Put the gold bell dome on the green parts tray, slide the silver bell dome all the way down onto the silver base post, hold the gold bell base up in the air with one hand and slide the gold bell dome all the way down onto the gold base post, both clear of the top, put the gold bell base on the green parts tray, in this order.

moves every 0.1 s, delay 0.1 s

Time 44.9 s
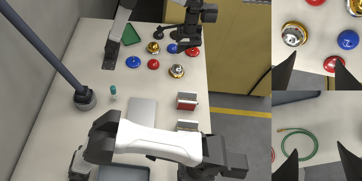C555 R532679292499600501513499599075 L550680437498600499513501599075

hold
L495501506501498499500
L487503515501495499500
L475505526502491498500
L461506540502487498500
L452505549502484496500
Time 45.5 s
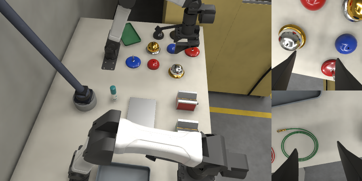C555 R532679292499600501513499599075 L544683441496600499508501600075

L448506553502485495500
L450512550502486495500
L454519546502488495500
L463523537502491496500
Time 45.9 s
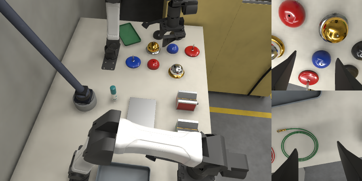C555 R532679292499600501513499599075 L529685454497600500492500600075

L473522529502494496500
L485517520
L495510513
hold
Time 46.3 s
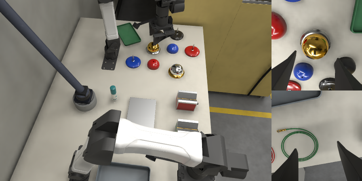C555 R532679292499600501513499599075 L521690460497600500486500599075

L503502506502501496500
hold
hold
L500502504
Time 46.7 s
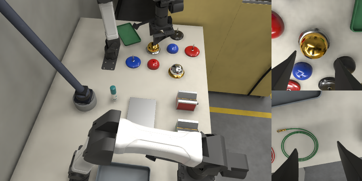C555 R532679292499600501513499599075 L522691461500600500486500599075

L500512500502500501500
L502523497502499503500
L502531495
L503536495
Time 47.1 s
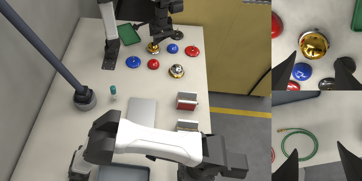C555 R532679292499600501513499599075 L522693460499600500486500599075

L503535496
L504530498
hold
L505515500
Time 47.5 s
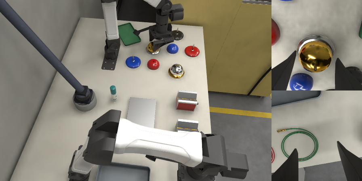C555 R532679292499600501513499599075 L522700459496600500486499599075

hold
hold
L499507500501500501500
L498506500501500502460
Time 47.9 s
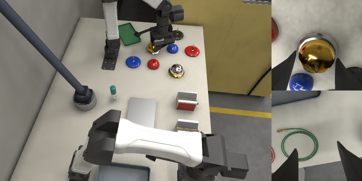C555 R532679292499600501513499599075 L524701459498600501486499599075

L497506500501500502460
L497506500501500502460
L497506500501500502490
L497506500501500502490
L497506500501500502490
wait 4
L500489501501500500500
L502471501501500499500
L499452504
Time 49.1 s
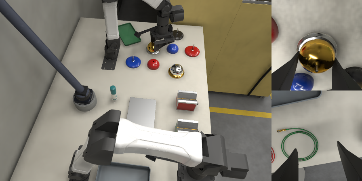C555 R532679292499600501513499599075 L523701459498600501486499599064

L494435509500500498500
L479438519499499499500
L458453529497499501500
L441472539495498505500
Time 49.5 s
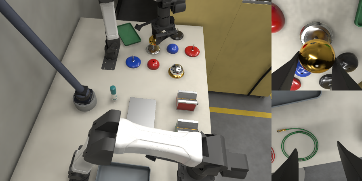C555 R532679292499600501513499599075 L523687462504600502483499599064

L434486543
L433494544494502506500
L434499543494503504500
L439507545496504500500
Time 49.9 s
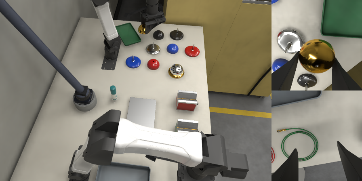C555 R532679292499600501513499599075 L508684475499600499476501597064

L445516546497505497500
L453529541497506497500
L462539534496507497500
L475540527
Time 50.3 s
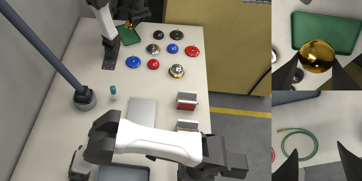C555 R532679292499600501513499599075 L492688486499600496473503596064

L485536521
L493528515
hold
hold
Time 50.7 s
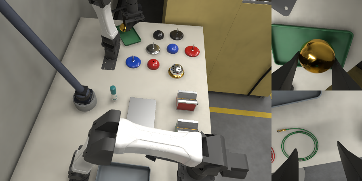C555 R532679292499600501513499599075 L487696490499600494477506597064

hold
hold
hold
L503512496499500499500
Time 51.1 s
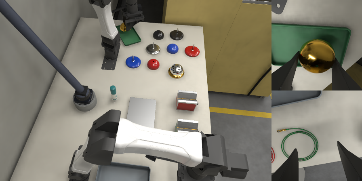C555 R532679292499600501513499599075 L488697492501600496479504598064

L506519493499499498500
L507524492
L507525492
L508524495
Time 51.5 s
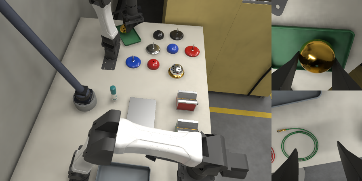C555 R532679292499600501513499599075 L488701490501600495479505598064

L507521498
L506516499501499497500
L505512499
hold
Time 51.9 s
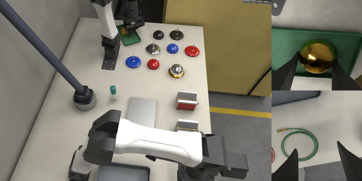C555 R532679292499600501513499599075 L489704490502600495479505598064

L504507499500499498500
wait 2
L503506498500500498510
L503505498500500499500
L502503498
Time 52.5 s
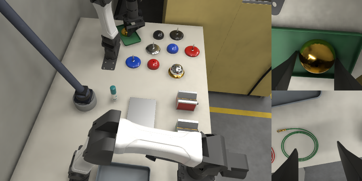C555 R532679292499600501513499599075 L489705490502600496479504598074

L501499498
L502485499
L504467500501500499500
L507446497
L512429493502501499500
L521431478503505500500
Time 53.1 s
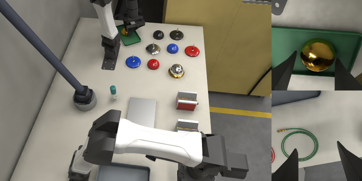C555 R532679292499600501513499599075 L490699490502600496479504598074

L529446459501508502500
L537468443499510504500
L544486436499510505500
L549494435500509505500
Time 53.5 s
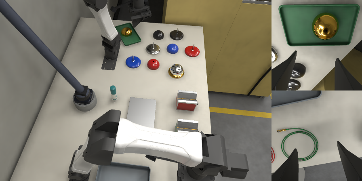C555 R532679292499600501513499599075 L500685483504600499491501600074

L552496437502508503500
L554498437503507502500
L554500436503507501500
L555501434504507499500
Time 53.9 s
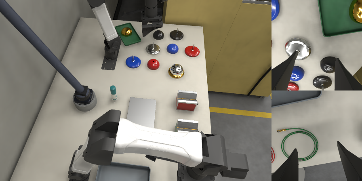C555 R532679292499600501513499599075 L514684466500600498507502600074

L556501432504508498500
L554501432503508499500
L552500432503509500500
L552502433503509501500
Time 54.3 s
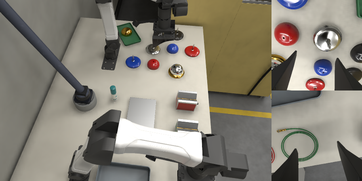C555 R532679292499600501513499599075 L527685448499600500519500598074

L553505434503510501500
L551511438503510500500
L547517444502509500500
L539520455502508500500
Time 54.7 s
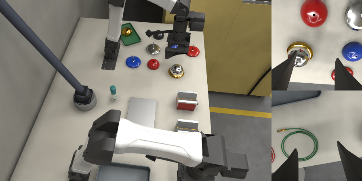C555 R532679292499600501513499599075 L542686430499600501530500595074

L532520466502507499500
L522515479
L515509488
L511504494501501498500
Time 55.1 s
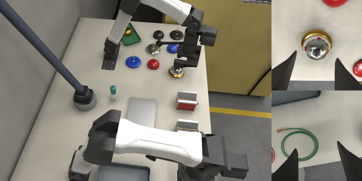C555 R532679292499600501513499599075 L550691420498600501537499593074

hold
hold
hold
L505515503501500500500
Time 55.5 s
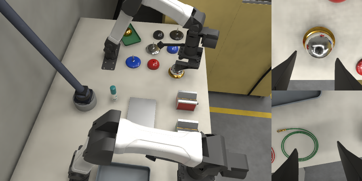C555 R532679292499600501513499599075 L551691420499600501537499593074

L503527507502500501500
L503535508
L502541508
L501540508
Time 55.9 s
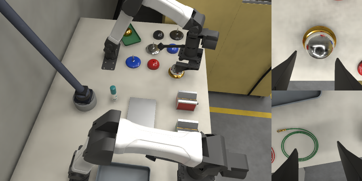C555 R532679292499600501513499599075 L551695420499600501537499593074

L503535506
L505526505
hold
hold
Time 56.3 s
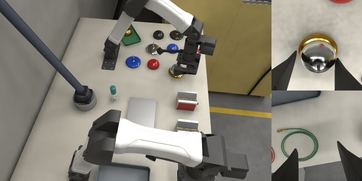C555 R532679292499600501513499599075 L551701421498600502537499593074

hold
hold
L501509505502500501460
L500509505502500501460
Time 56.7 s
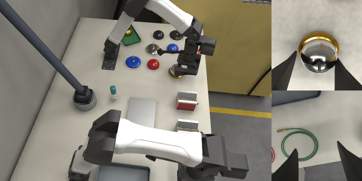C555 R532679292499600501513499599075 L552702421500600501537499593064

L499509505502500501460
L499509505502500501490
L499509505502500501490
L499509505502500501490
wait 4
L502489504501500500500
L503469504501500498500
L500449509501497497500
L495433516501493496500
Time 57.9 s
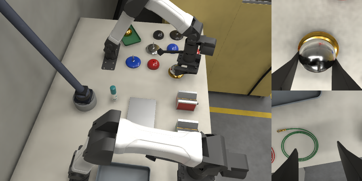C555 R532679292499600501513499599075 L552700421499600502537499593063

L484437532500487494500
L470450549501481493500
L457468564501476494500
L447486572502473496500
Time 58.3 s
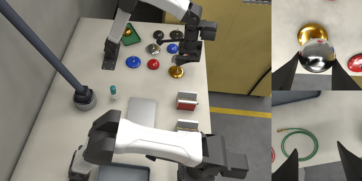C555 R532679292499600501513499599075 L549685428507600500527498596063

L444499573501474497500
L450502568500476495500
L458504560499478492500
L465506553498480491500
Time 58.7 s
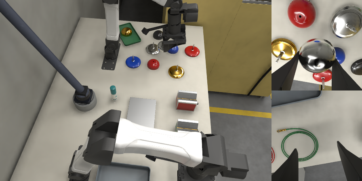C555 R532679292499600501513499599075 L532686448506600503502497600063

L473508541498485492500
L480509531498489494500
L489508519498494495500
hold
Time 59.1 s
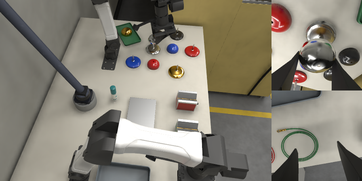C555 R532679292499600501513499599075 L524688459509600504487498599063

hold
hold
hold
hold
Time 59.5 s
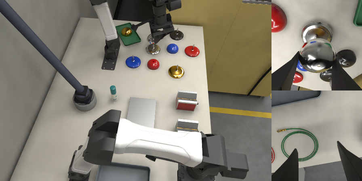C555 R532679292499600501513499599075 L524688459511599503486498599063

L501509499502500499500
L500518499505499501500
L500526499508499502500
L501530500510499502500
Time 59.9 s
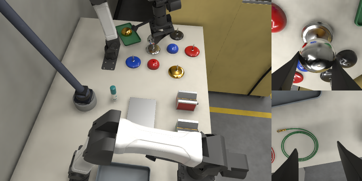C555 R532679292499600501513499599075 L523690459510599504487497599063

L503530501510499501500
L505528503510498500500
L506521504
hold
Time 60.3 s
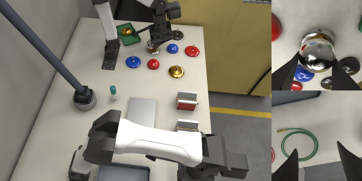C555 R532679292499600501513499599075 L523697459508599511487490599063

hold
hold
hold
hold
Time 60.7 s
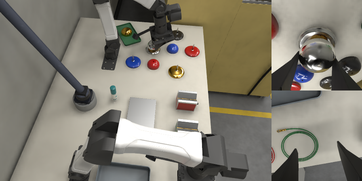C555 R532679292499600501513499599075 L525698459510599513486488598063

L500504502501503501500
L500502502501506502500
L500503503501507503500
hold
L500504502500505503500
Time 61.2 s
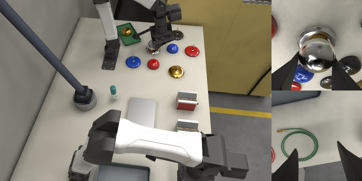C555 R532679292499600501513499599075 L524698460509599513489488599063

L500504501500504503500
L504505501500502501500
L507505501500501499500
L509506501
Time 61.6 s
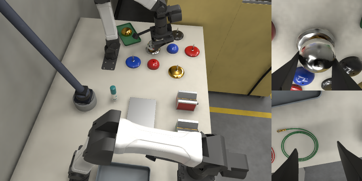C555 R532679292499600501513499599075 L524699460508599513491488599063

L509507501
L509509501500501499500
L508511501500501501500
L508514501500501502500
L507516501500501503500
hold
L507517501
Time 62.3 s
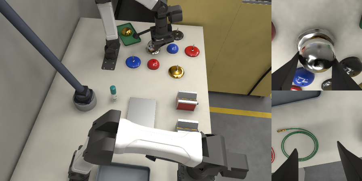C555 R532679292499600501513499599075 L524699460505599513491488599063

hold
hold
L506516502502501500500
L504516504503500501500
L500516502502500502500
L498516500500500503500
L500516498499500502500
L503517497498500501500
L504517499
L503517500500500501500
L503517501
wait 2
L502507501501498497500
L501499502502496494500
L501495502502494492500
L501493501502494491500
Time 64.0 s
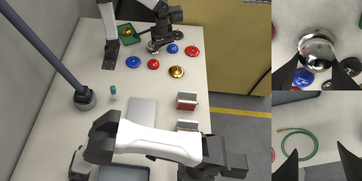C555 R532679292499600501513499599075 L524699460505599513491487599063

hold
hold
hold
hold
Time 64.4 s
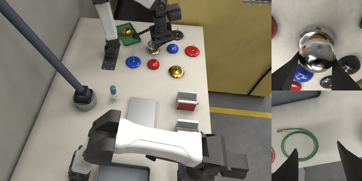C555 R532679292499600501513499599075 L524697460510599514487488598063

hold
L500502502501498500500
L499504501500499502500
L499506501500499503500
L499508501500499504500
L502509501500499503500
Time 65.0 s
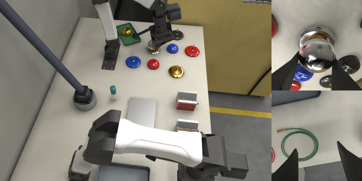C555 R532679292499600501513499599075 L524698460510599514486488598063

L506508501500500501500
L508506502
L509506502
L509509502
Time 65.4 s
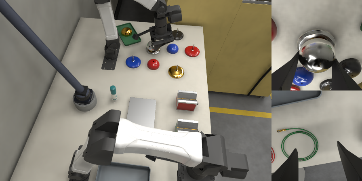C555 R532679292499600501513499599075 L524699460507599513486488598063

L509511502500500500500
L508513501500500501500
L507515501500500502500
L507516501
hold
L507516501
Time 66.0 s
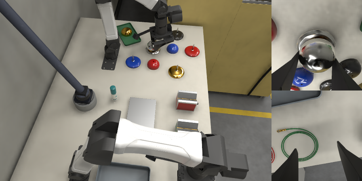C555 R532679292499600501513499599075 L524699460505599513487488598063

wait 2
L505515503502500501500
L503514505503500502500
L500514503502500503500
L497514501500500504500
L500515498499500502500
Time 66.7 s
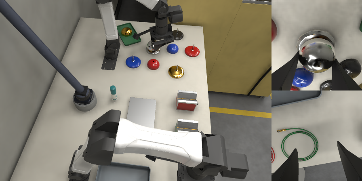C555 R532679292499600501513499599075 L524699460504599513487488598063

L503516497498500501500
L504516499499500501500
L504516501500500501500
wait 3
L503506503501499497500
L502498504502499495500
L503495505502498493500
L504493505502498491500
hold
L503494505
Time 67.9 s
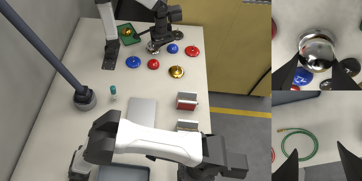C555 R532679292499600501513499599075 L524698460508599514486487598063

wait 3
L500501502501499500500
L501501502500499501500
L500503501500499502500
L500504501
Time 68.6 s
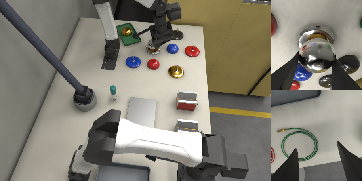C555 R532679292499600501513499599075 L525697460510599514485488598063

L499506501500499503500
L499507501500499503500
L501506501
L504507501500500501500
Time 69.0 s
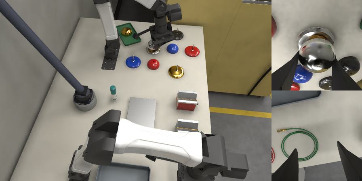C555 R532679292499600501513499599075 L524698460508599514485488598063

L505506502
L506506502
L506507502500500500500
L506510501500500501500
L505512501500500502500
L505515501500500503500
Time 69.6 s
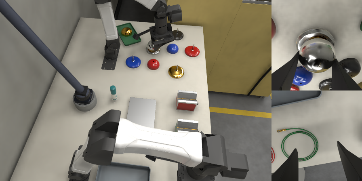C555 R532679292499600501513499599075 L524699460506599513486488598063

hold
hold
hold
L503515504502499502500
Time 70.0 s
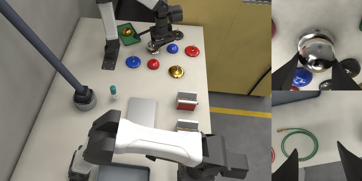C555 R532679292499600501513499599075 L524699460504599513486487598063

L501514505503500502500
L498514503502500504500
L496513501500500504500
L498514499499500503500
L501514497498500502500
L502514499499500502500
L502514501500500502500
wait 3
L501505501501500498500
L500497501502500495500
L501494501502500493500
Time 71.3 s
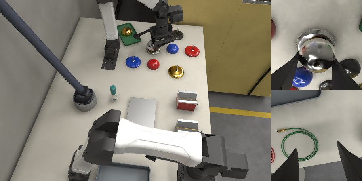C555 R532679292499600501513499599075 L524699460504599513486487598063

L501493500502500491500
hold
L502495501
hold
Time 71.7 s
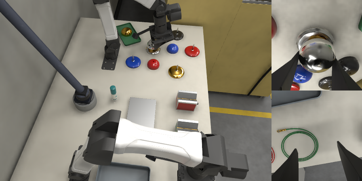C555 R532679292499600501513499599075 L524697460510599514486487598063

hold
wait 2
L500501500501496499500
L500502499500494500500
L500503498500493501500
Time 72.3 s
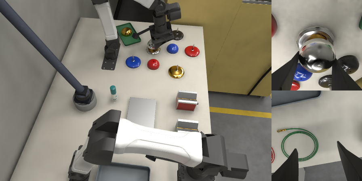C555 R532679292499600501513499599075 L524697460510599514485488598063

L499504499500494502500
L498506499
L499507500500497503500
L502507501500499502500
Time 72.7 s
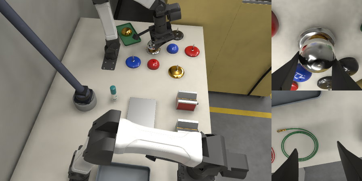C555 R532679292499600501513499599075 L524698459509599514481488597063

L505507501500499500500
L507507501
L508506501
L508507501500500499500
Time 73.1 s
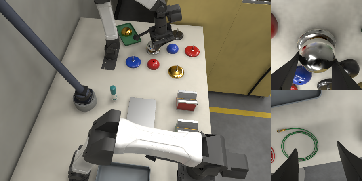C555 R532679292499600501513499599075 L524699460507599514481488597063

L507509500500500501500
L506512500500500502500
L505514500500500503500
hold
hold
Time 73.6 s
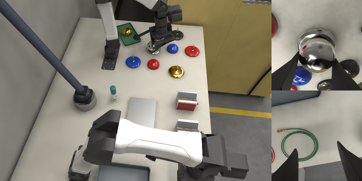C555 R532679292499600501513499599075 L524699459505599513481488597063

L505515501
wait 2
L503514503502500501500
L501513504503500502500
L498513503502500504500
L496513500500500505500
L498513498499500503500
L502514497498501502500
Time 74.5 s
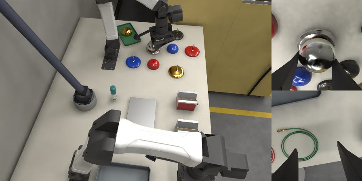C555 R532679292499600501513499599075 L524699459504599513481488597063

L502514498499500501500
L502514500500500501500
hold
L502514501
hold
hold
L506504502501500498500
L509496504502500495500
L509494504502500494500
hold
L509494504502500494500
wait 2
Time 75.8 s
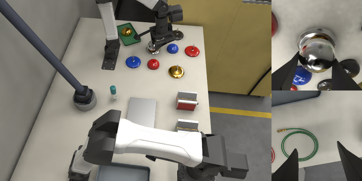C555 R532679292499600501513499599075 L525699460506599514481488597063

hold
L506497505
L506498506503500497500
hold
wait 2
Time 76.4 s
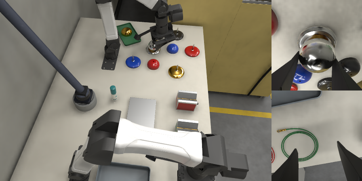C555 R532679292499600501513499599075 L525699460507599514481487597063

hold
hold
L499500504502500501500
L494501503502500504500
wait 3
L493502502501500505500
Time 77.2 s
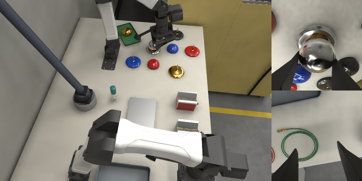C555 R532679292499600501513499599075 L525699460507599515481486597063

L493503501
hold
L494502501500500504500
hold
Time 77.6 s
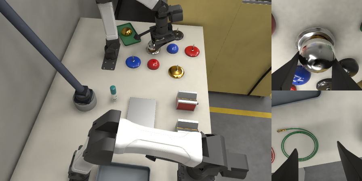C555 R532679292499600501513499599075 L524699460505599515481486597063

hold
hold
L501502499499500501500
L505503498499500499500
L506503498
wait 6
L507499498499500497500
L509496498499500495500
L509495498499500494500
L509494498
hold
hold
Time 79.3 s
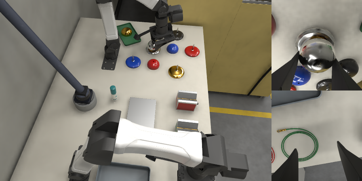C555 R532679292499600501513499599075 L525699460506599515481487597063

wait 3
L506498498498500497500
L506500497498500498500
L505501497498500499500
L505502497
L504503498499500500500
L504505498
L504506499499500501500
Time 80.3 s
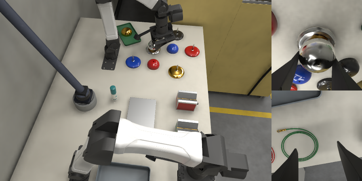C555 R532679292499600501513499599075 L525699460506599514481487597063

L504507499
L503509499499500502500
L503510500500500502500
L503511501500500503500
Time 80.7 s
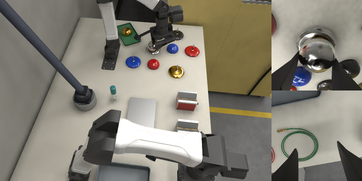C555 R532679292499600501513499599075 L525700460504599514481487597063

L502512501500500503500
hold
hold
L503506501
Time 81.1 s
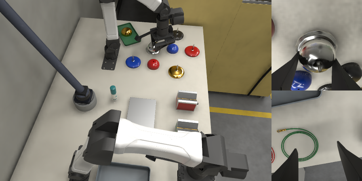C555 R532679292499600501513499599075 L525702460502599514482487597063

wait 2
L503505501500500500512
L503504501
L502502501
L502497501
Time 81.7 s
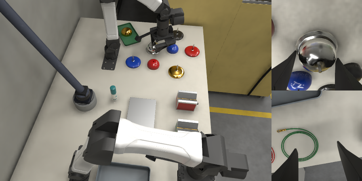C555 R532679292499600501513499599075 L525702460501599514482487597075

L503483501500500499500
L504467500500500498500
L508447493499503497500
L514433484498507495500
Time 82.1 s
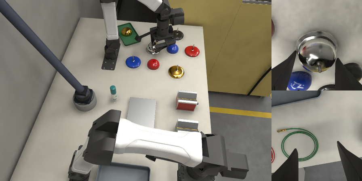C555 R532679292499600501513499599075 L525701460501599514482487597075

L523440469496514494500
L529458454494521495489
L529478441493525497500
L529494434492528498480
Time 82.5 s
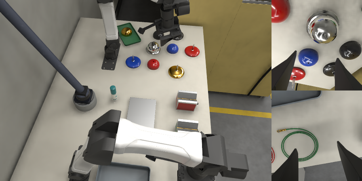C555 R532679292499600501513499599075 L533685454512599512491489599064

L531504431492529499500
L535508429492529497492
L538512431492528495500
L540516435492526493500
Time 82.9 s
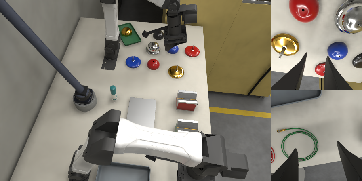C555 R532679292499600501513499599075 L540685437512599504516494599037

L535519445492522493500
L529518457493517494500
L523514470495512495500
L518507480496508495500
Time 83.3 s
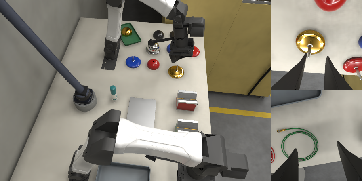C555 R532679292499600501513499599075 L547690424515599496534498594037

hold
hold
hold
hold
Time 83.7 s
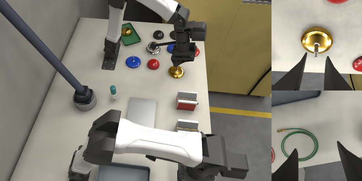C555 R532679292499600501513499599075 L549692422517598494537499593037

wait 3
L504511494498501500500
L501523495499501501500
L501531495499500501500
L500537495
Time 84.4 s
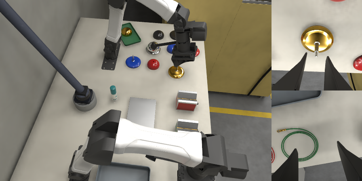C555 R532679292499600501513499599075 L550692421519598494537499593037

L499538495500500503500
L501532494
L504523493
hold
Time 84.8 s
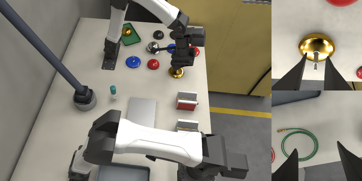C555 R532679292499600501513499599075 L549700421516599495537499593037

hold
hold
hold
L497509497499500502464
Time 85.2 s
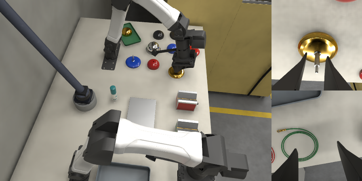C555 R532679292499600501513499599075 L551701421518598494537499593037

hold
hold
hold
hold
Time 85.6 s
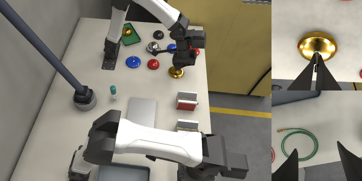C555 R532679292499600501513499599075 L551701421518598494537499593008

hold
R495497511505501500500 L500491496499500500500
R490493522510501500497 L503472495498500498500
R490487536516502497500 L503454495
R490481549522503494494 L502438494498501497500
R490474558527504491500 L501424492497503496500
R491468565530504489494 L494420490497507496500
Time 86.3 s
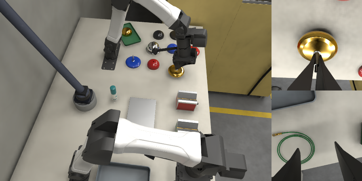C555 R530678297499599511514490598066 L552695420518598494537499593008

R490468567532504489500 L481427486498512499500
R490470568533504490500 L469440481499518501500
R490474568534504491500 L457460479500522504500
R491477568534504491500 L449476478501525507500
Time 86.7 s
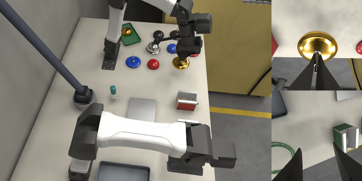C555 R526671312507594533515466593060 L551678417522597491544499590008

R491480568535504491500 L448483477501526506500
R492482568535504490500 L452485477500526505500
R493484568535504489500 L454486477499526503500
R495486567535504489500 L456486477499526503500
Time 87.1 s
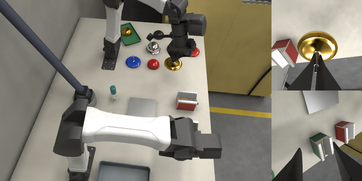C555 R522668327512582556516443580060 L540674410516598488562500579008

R496489566535504488500 L460483476498526501500
R497491565535504488500 L462481475498526500500
R497492564535504488500 L464479473497526499500
R498492563535504488495 L467477473497525498500
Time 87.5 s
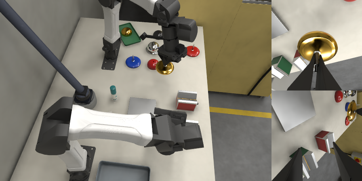C555 R517669343518564574515424563060 L531671403511598485577501564008

R501495562534505488500 L470477475496524498500
R503497561534506488495 L474477477496521498500
R504495560534507488500 L479479481496517498500
R503491559534507487495 L483481486496514498500
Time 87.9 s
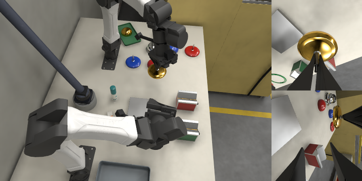C555 R514675358523545586515411542050 L523669396508598482588501547008

R502485556534507486500
R502483550533507486497
R503479541529507487500
R504474531525507487500
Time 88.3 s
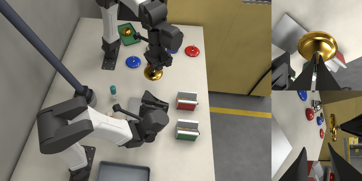C555 R511679372527523593512403520042 L520668394506598482592502540008

R505472520520506488500
hold
hold
R501490502506502496497
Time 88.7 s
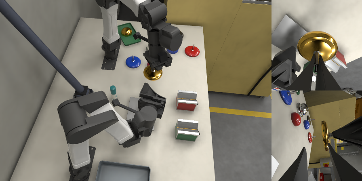C555 R512674379532505595504400504042 L520668394506598482592502539008

R499496501503502499497
hold
R498503501
hold
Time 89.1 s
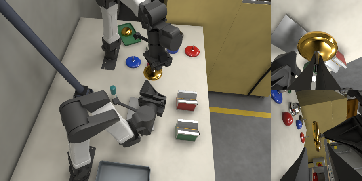C555 R513671379533501594501400501039 L520668394506598482592502539008

hold
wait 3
R507499509502500501500
R515496516504500501500
R519496522504500502500
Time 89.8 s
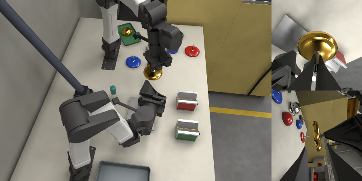C555 R513672379533501594503400500039 L520668394506598482592502539008

R522495526505500502500
R519495524504501502500
R513499521502501503500
R509502516
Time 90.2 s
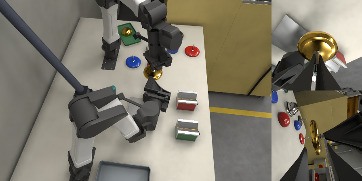C555 R517671385533499595504400498039 L520668394506598482592502539008

hold
hold
hold
hold
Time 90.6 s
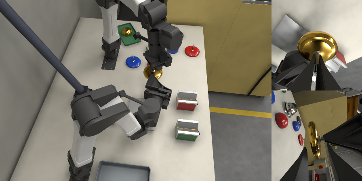C555 R518671387533499594505400497039 L520668394506598482592502539008

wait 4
L503492498498501496500
L507495498499499495500
L508496499
hold
hold
L507496498
hold
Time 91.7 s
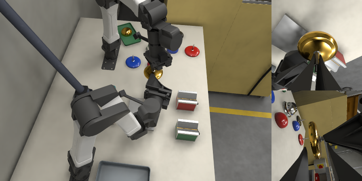C555 R518671387533499594505400497039 L520668394507598483592500540008

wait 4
R503503504499500503461
hold
hold
R503502504500500502500
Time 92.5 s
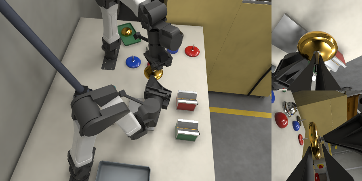C555 R518671387533499594505400497011 L520668394507598483592500540008

hold
hold
R503497503501500500500 L504497498499500497500
R502488502503500496500 L502499499499500499500
R502483502504500494500 L501499499499500500500
hold
R502483502
hold
hold
L501499499500500500524
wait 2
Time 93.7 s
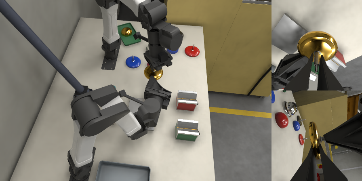C555 R518671387533499594505400497011 L520667395507598483592500540032

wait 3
L497497506
L490493518500500502500
L483490533500497503500
L476489551500491504500
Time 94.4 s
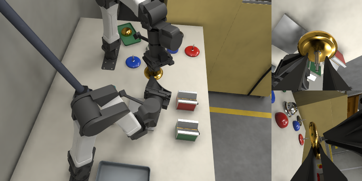C555 R518671387533499594505400497011 L520667396507598483592500540032

L474492564501484504500
L479498567501478503500
L483506564502474503500
L486513561503472504500
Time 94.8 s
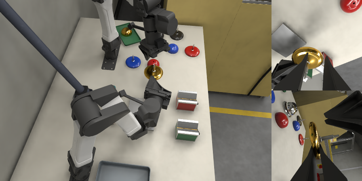C555 R518671387533499594505400497011 L516665412509598483585501553032

L486516560503471506500
L484515562502472507500
L484514565501472508500
L483514568501473508500
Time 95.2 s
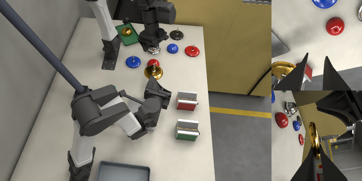C555 R518671387533499594505400497011 L513669428509599488567502574032

L486516569500474508500
L492520570499475508500
L495521572499476507500
L496521574500476506500
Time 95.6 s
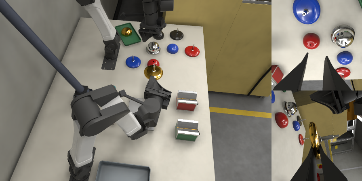C555 R518671387533499594505400497011 L511673447506599492542505591032

L492520573501477505500
L487521570501478505500
L479520565502478504500
L470517560503478502500
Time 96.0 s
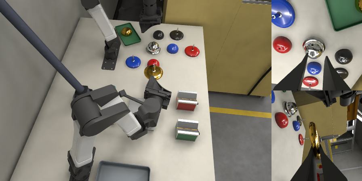C555 R518671387533499594505400497011 L508678466504600493516506598032

L462520555503477503539
L457525551502477504500
L456534547501478505533
L458542543501480505500
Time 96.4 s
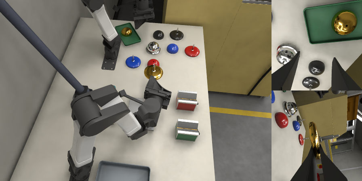C555 R518671387533499594505400497011 L497682479503600495491505599074

L464544537501484505500
L473540530502488503500
L483530524503493502500
L492520518
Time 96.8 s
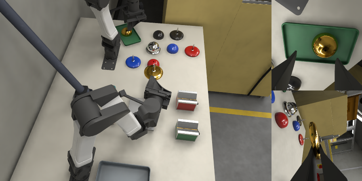C555 R518671387533499594505400497011 L488692487499600493475506597074

L497512512503499500500
hold
hold
hold
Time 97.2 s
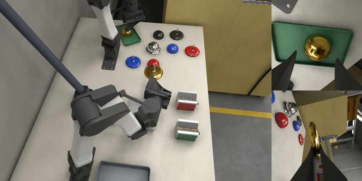C555 R518671387533499594505400497011 L488694489500600496474504596074

hold
L496505501
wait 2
L498513501499500500500
L500521500497501499500
L501527500
L502530499
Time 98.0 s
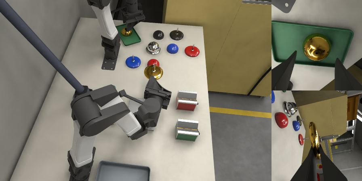C555 R518671387533499594505400497011 L488696490500600496474504596074

L503528500
L505525500
L505519501
hold
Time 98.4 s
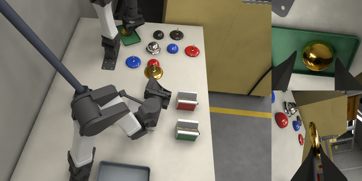C555 R518671387533499594505400497011 L488702489500600494474506596074

hold
L503507500
hold
L501506497499500499460
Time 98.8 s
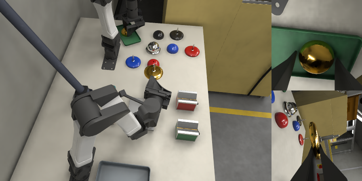C555 R518671387533499594505400497011 L488704490501600495474505596074

L501505497498500499460
L500505496498500500460
L500505496498500500490
L501505496498500500490
L500505496498500500490
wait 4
R502484501 L502487500500500499500
L504469502501500498500
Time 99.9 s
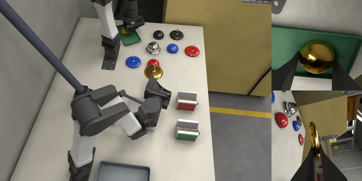C555 R518670387533499594504400497011 L489704490501600495474505596064

L505448503
L507427503501501497500
L511415496502503496500
L512416482499506497500
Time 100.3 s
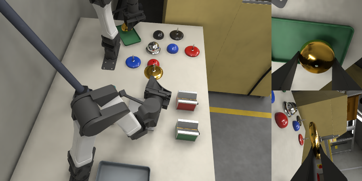C555 R518670387533499594504400497011 L491691493504600499474502597064

L517429460496512498500
L524444443494518499500
L531459432493522499500
L534468428494524498500
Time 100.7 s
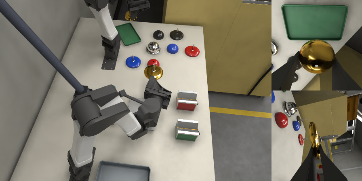C555 R518670387533499594504400497011 L499674486507600499490501599064

L533474426495525497500
L530476426496524495500
L524477426497524494500
L518477426497523493500
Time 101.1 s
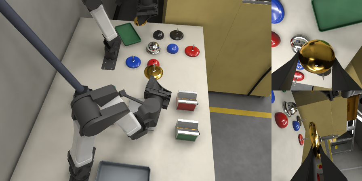C555 R518670387533499594504400497011 L509669467508600494518504598064

L511476427499523493500
L505477428500522493500
L505479426500522492500
L507482424500522491500
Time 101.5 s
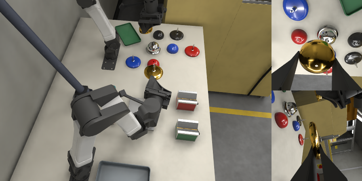C555 R518670387533499594504400497011 L513665447511599490544504590064

L509483424500522491500
L511483424500522490500
L517483423500523490500
L521483423500524490500
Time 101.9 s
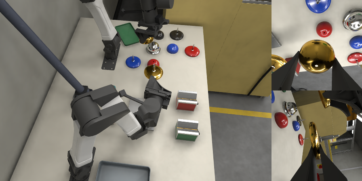C555 R518670387533499594504400497011 L513661427513598487566501575064

L524483423499525489500
L525483425498526490500
L522485432498525492500
L518486439498525494500
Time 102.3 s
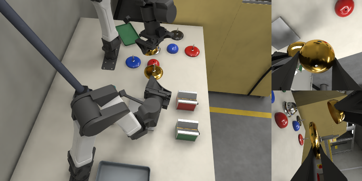C555 R518670387533499594504400497011 L517657408515597483582497557064

L514488450499522496500
L510491461499519497500
L507494475
L503496486
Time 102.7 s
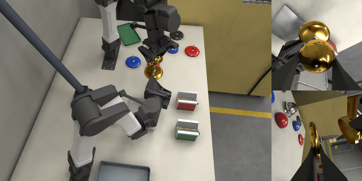C555 R518670387533499594504400497011 L521655395515596478590495543064

hold
L499497497500504500500
hold
hold
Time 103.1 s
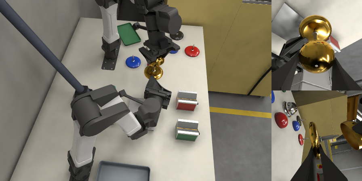C555 R518670387533499594504400497011 L522654394515596478591495540064

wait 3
R502482501504500494500 L496506500502502504500
R503480501 L493514503505502507500
L493520504507502509500
L493526505508501511500
L493529505509501512500
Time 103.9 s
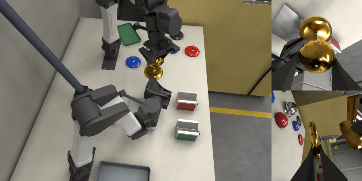C555 R519670387533499594504400497011 L521656395513597480592496539064

L493529505509501512500
L494525504508501511500
L494522503507501510500
L495517504
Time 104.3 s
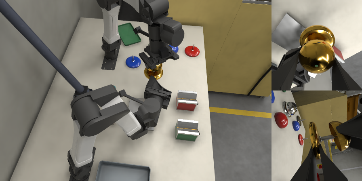C555 R519670387533499594504400497011 L521662395505599487592500539064

hold
hold
hold
hold
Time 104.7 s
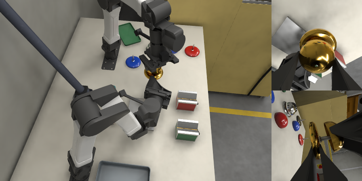C555 R519670387533499594504400497011 L520664395503599488592502539064

hold
hold
hold
L503508501503500501500
L509509499503500499500
L510509498503500498500
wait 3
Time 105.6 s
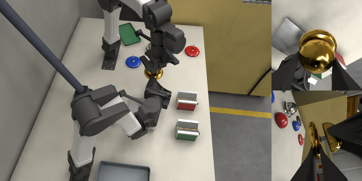C555 R519670387533499594504400497011 L521665395502599490592502539064

hold
hold
L506504499
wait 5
L506503499500500498500
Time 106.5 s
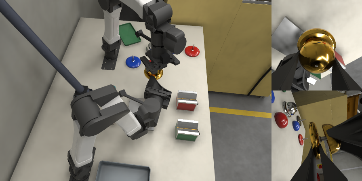C555 R519670387533499594504400497011 L521665395504599490592500539064

L506502498
hold
L506504499501500498500
L506505499
R502480502 L506506499501500499500
R500480503504499493500 L506507498
R499481504 L506509498502500500500
L507511498503500501500
L507514499504500501500
L507516500505500502500
R499479503505498493500 L506517500505500502500
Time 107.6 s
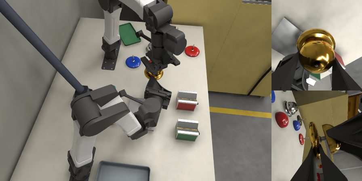C555 R519671387534499594505400498011 L522666395503600492592500539064

L505514499504500502500
hold
hold
hold
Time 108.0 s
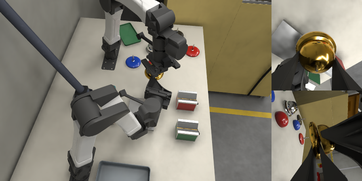C555 R519671387534499594505400498011 L522668395501600495592501539064

hold
L504505499501500499511
L504504499
L503503500500500499500
L502501500
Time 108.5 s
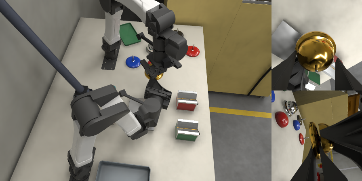C555 R519671387533499594505400498011 L522668395501600495592501539075

R500478502505499493500 L501496500496500500500
R502478501 L500491501491500500500
R502478501505500492500 L499486501487500499500
L499480501484500499500
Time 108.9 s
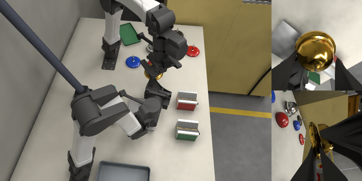C555 R519671387533499594505400498011 L522668395500600493592503539075

L498477501483500498500
L498479498484501498500
L498486497
L499493497
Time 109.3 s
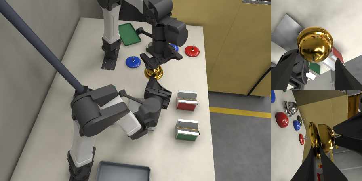C555 R519671387533499594505400498011 L522662396503598481592505540075

hold
L500499498496501500470
hold
hold
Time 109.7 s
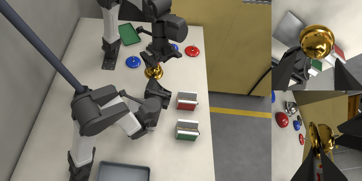C555 R519671387533499594505400498011 L522662395502598478592507539051

L500499500
L500499500
hold
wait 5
L500498500498500500460
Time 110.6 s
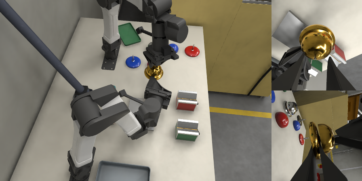C555 R519671387533499594505400498011 L522662395502598478592507539045

L500498500498500500460
L500498500498500500460
hold
L501498501498500499500
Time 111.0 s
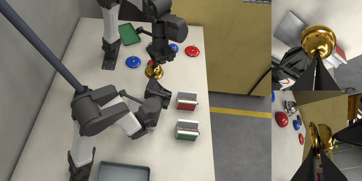C555 R519671387534500594505400498011 L521662395502597477592507539004

hold
R500487500503499495500
R498502499500499500500 L501496500499500499500
R497510498498499502500
R497511498498499503500
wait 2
R497509499499499502510
R497507499499499502504
R498506499
R498503498500500500500 L501496501
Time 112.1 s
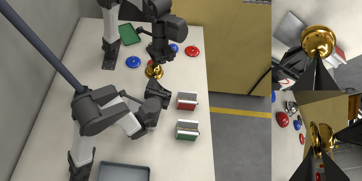C555 R519671387534500594505400498015 L521662395502598478592507539004

R495499489500499499500 L498496511498500500500
R490496478 L496496524497500500500
R484493462500499500500 L494496541497496500500
R478489449500499501500 L492495558497492498500
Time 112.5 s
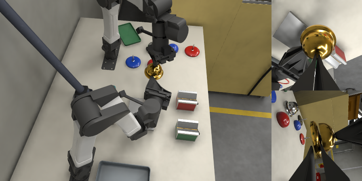C555 R518672384534501594507400499015 L521663398501598478591508540004

R477479446500499500500 L489496566497485497500
R476473451501498500532 L486499567499480496500
R477475461 L484504565500476497500
R480483471500496503540 L484508562501473498500
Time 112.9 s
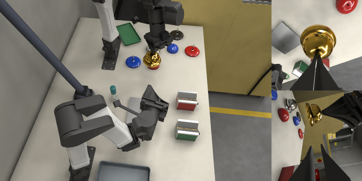C555 R514665370537498593503400497038 L518663416506597478584507554004

R483493482499496505522 L483509563502472499500
L482509565503472500500
L481508565501472501500
L482508565500473502500
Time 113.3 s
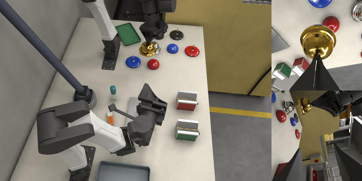C555 R511662366535499594504400497060 L514665432512597481567506574004

L487508567499474501500
R496502497 L493508568499475500500
L496510567498477500500
L496512567498477500500
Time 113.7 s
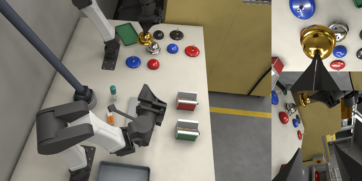C555 R511663366534500594506400498060 L511667451516598486542506591004

L491511564499478498500
L485510561499478497500
L477509556500479496500
L469509552500478496500
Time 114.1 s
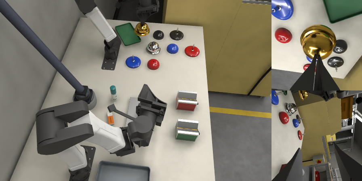C555 R511663366534500594506400498060 L507670469520598491517505598004

L464516549500478496500
L461526546500478497500
L465537541500481497500
L472546535499485498500
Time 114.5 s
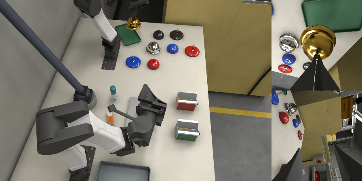C555 R511663366534500594506400498060 L496674481521598496491506599004

L481544528500489498500
L490538524501493497500
L497526519
hold
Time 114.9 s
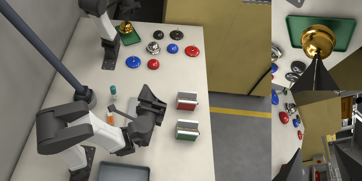C555 R511663366534500594506400498060 L489685487520598496480508598004

L504507510503500496500
hold
hold
hold
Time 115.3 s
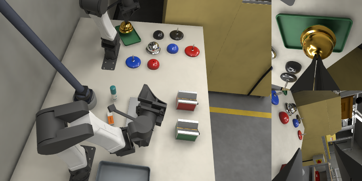C555 R511663366534500594506400498060 L489686489522597499480505598004

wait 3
L503508500502500499500
L503512499504499499500
L503517499
L503518499504498499500
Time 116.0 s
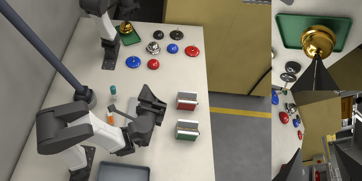C555 R511663366534500594506400498060 L489688489522598499480505598004

L503518501503499500500
L503517503
L503514504502499501500
hold
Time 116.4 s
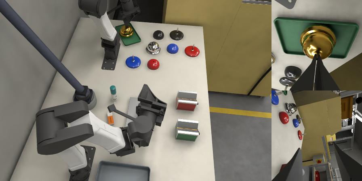C555 R511663366534500594506400498060 L490693487522598499480505598004

hold
hold
hold
L501503502501500500527
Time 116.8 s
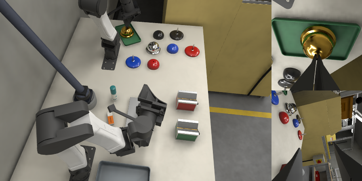C555 R511663366534500594506400498060 L490694488522598500479505598004

L501503501
L500502501
L499499499500500500500
L497486499500500499500
L495470499500501498509
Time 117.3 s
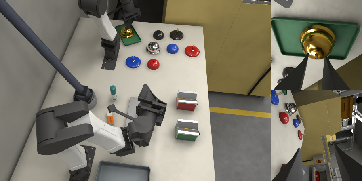C555 R511663366534500594506400498060 L490694488522598501479504598031

L492452499
L489438500501501497515
L489438498
L488450492499502498505
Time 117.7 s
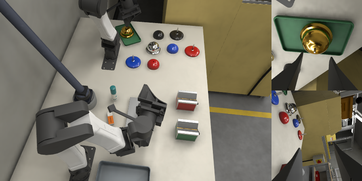C555 R511663366534500594506400498060 L489684490523597503478502597055

L488467487
hold
hold
hold
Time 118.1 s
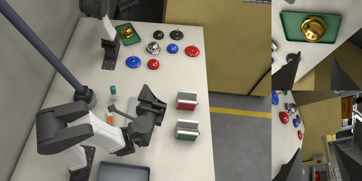C555 R511663366534500594506400498060 L486675488524597502478503598060

hold
hold
hold
hold
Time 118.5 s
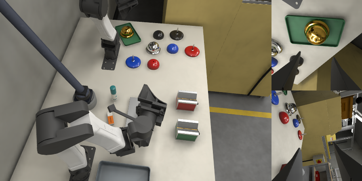C555 R511663366534500594506400498060 L485675487523597500479505598060

hold
hold
hold
hold
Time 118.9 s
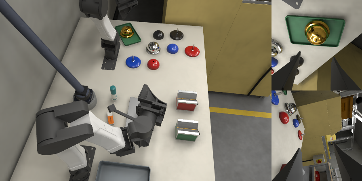C555 R511663366534500594506400498060 L485675487523597500479505598060

hold
hold
hold
hold
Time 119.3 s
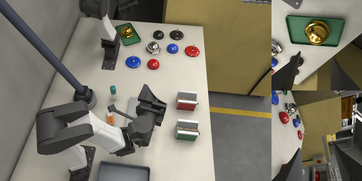C555 R511663366534500594506400498060 L485675487523597500479505598060

done
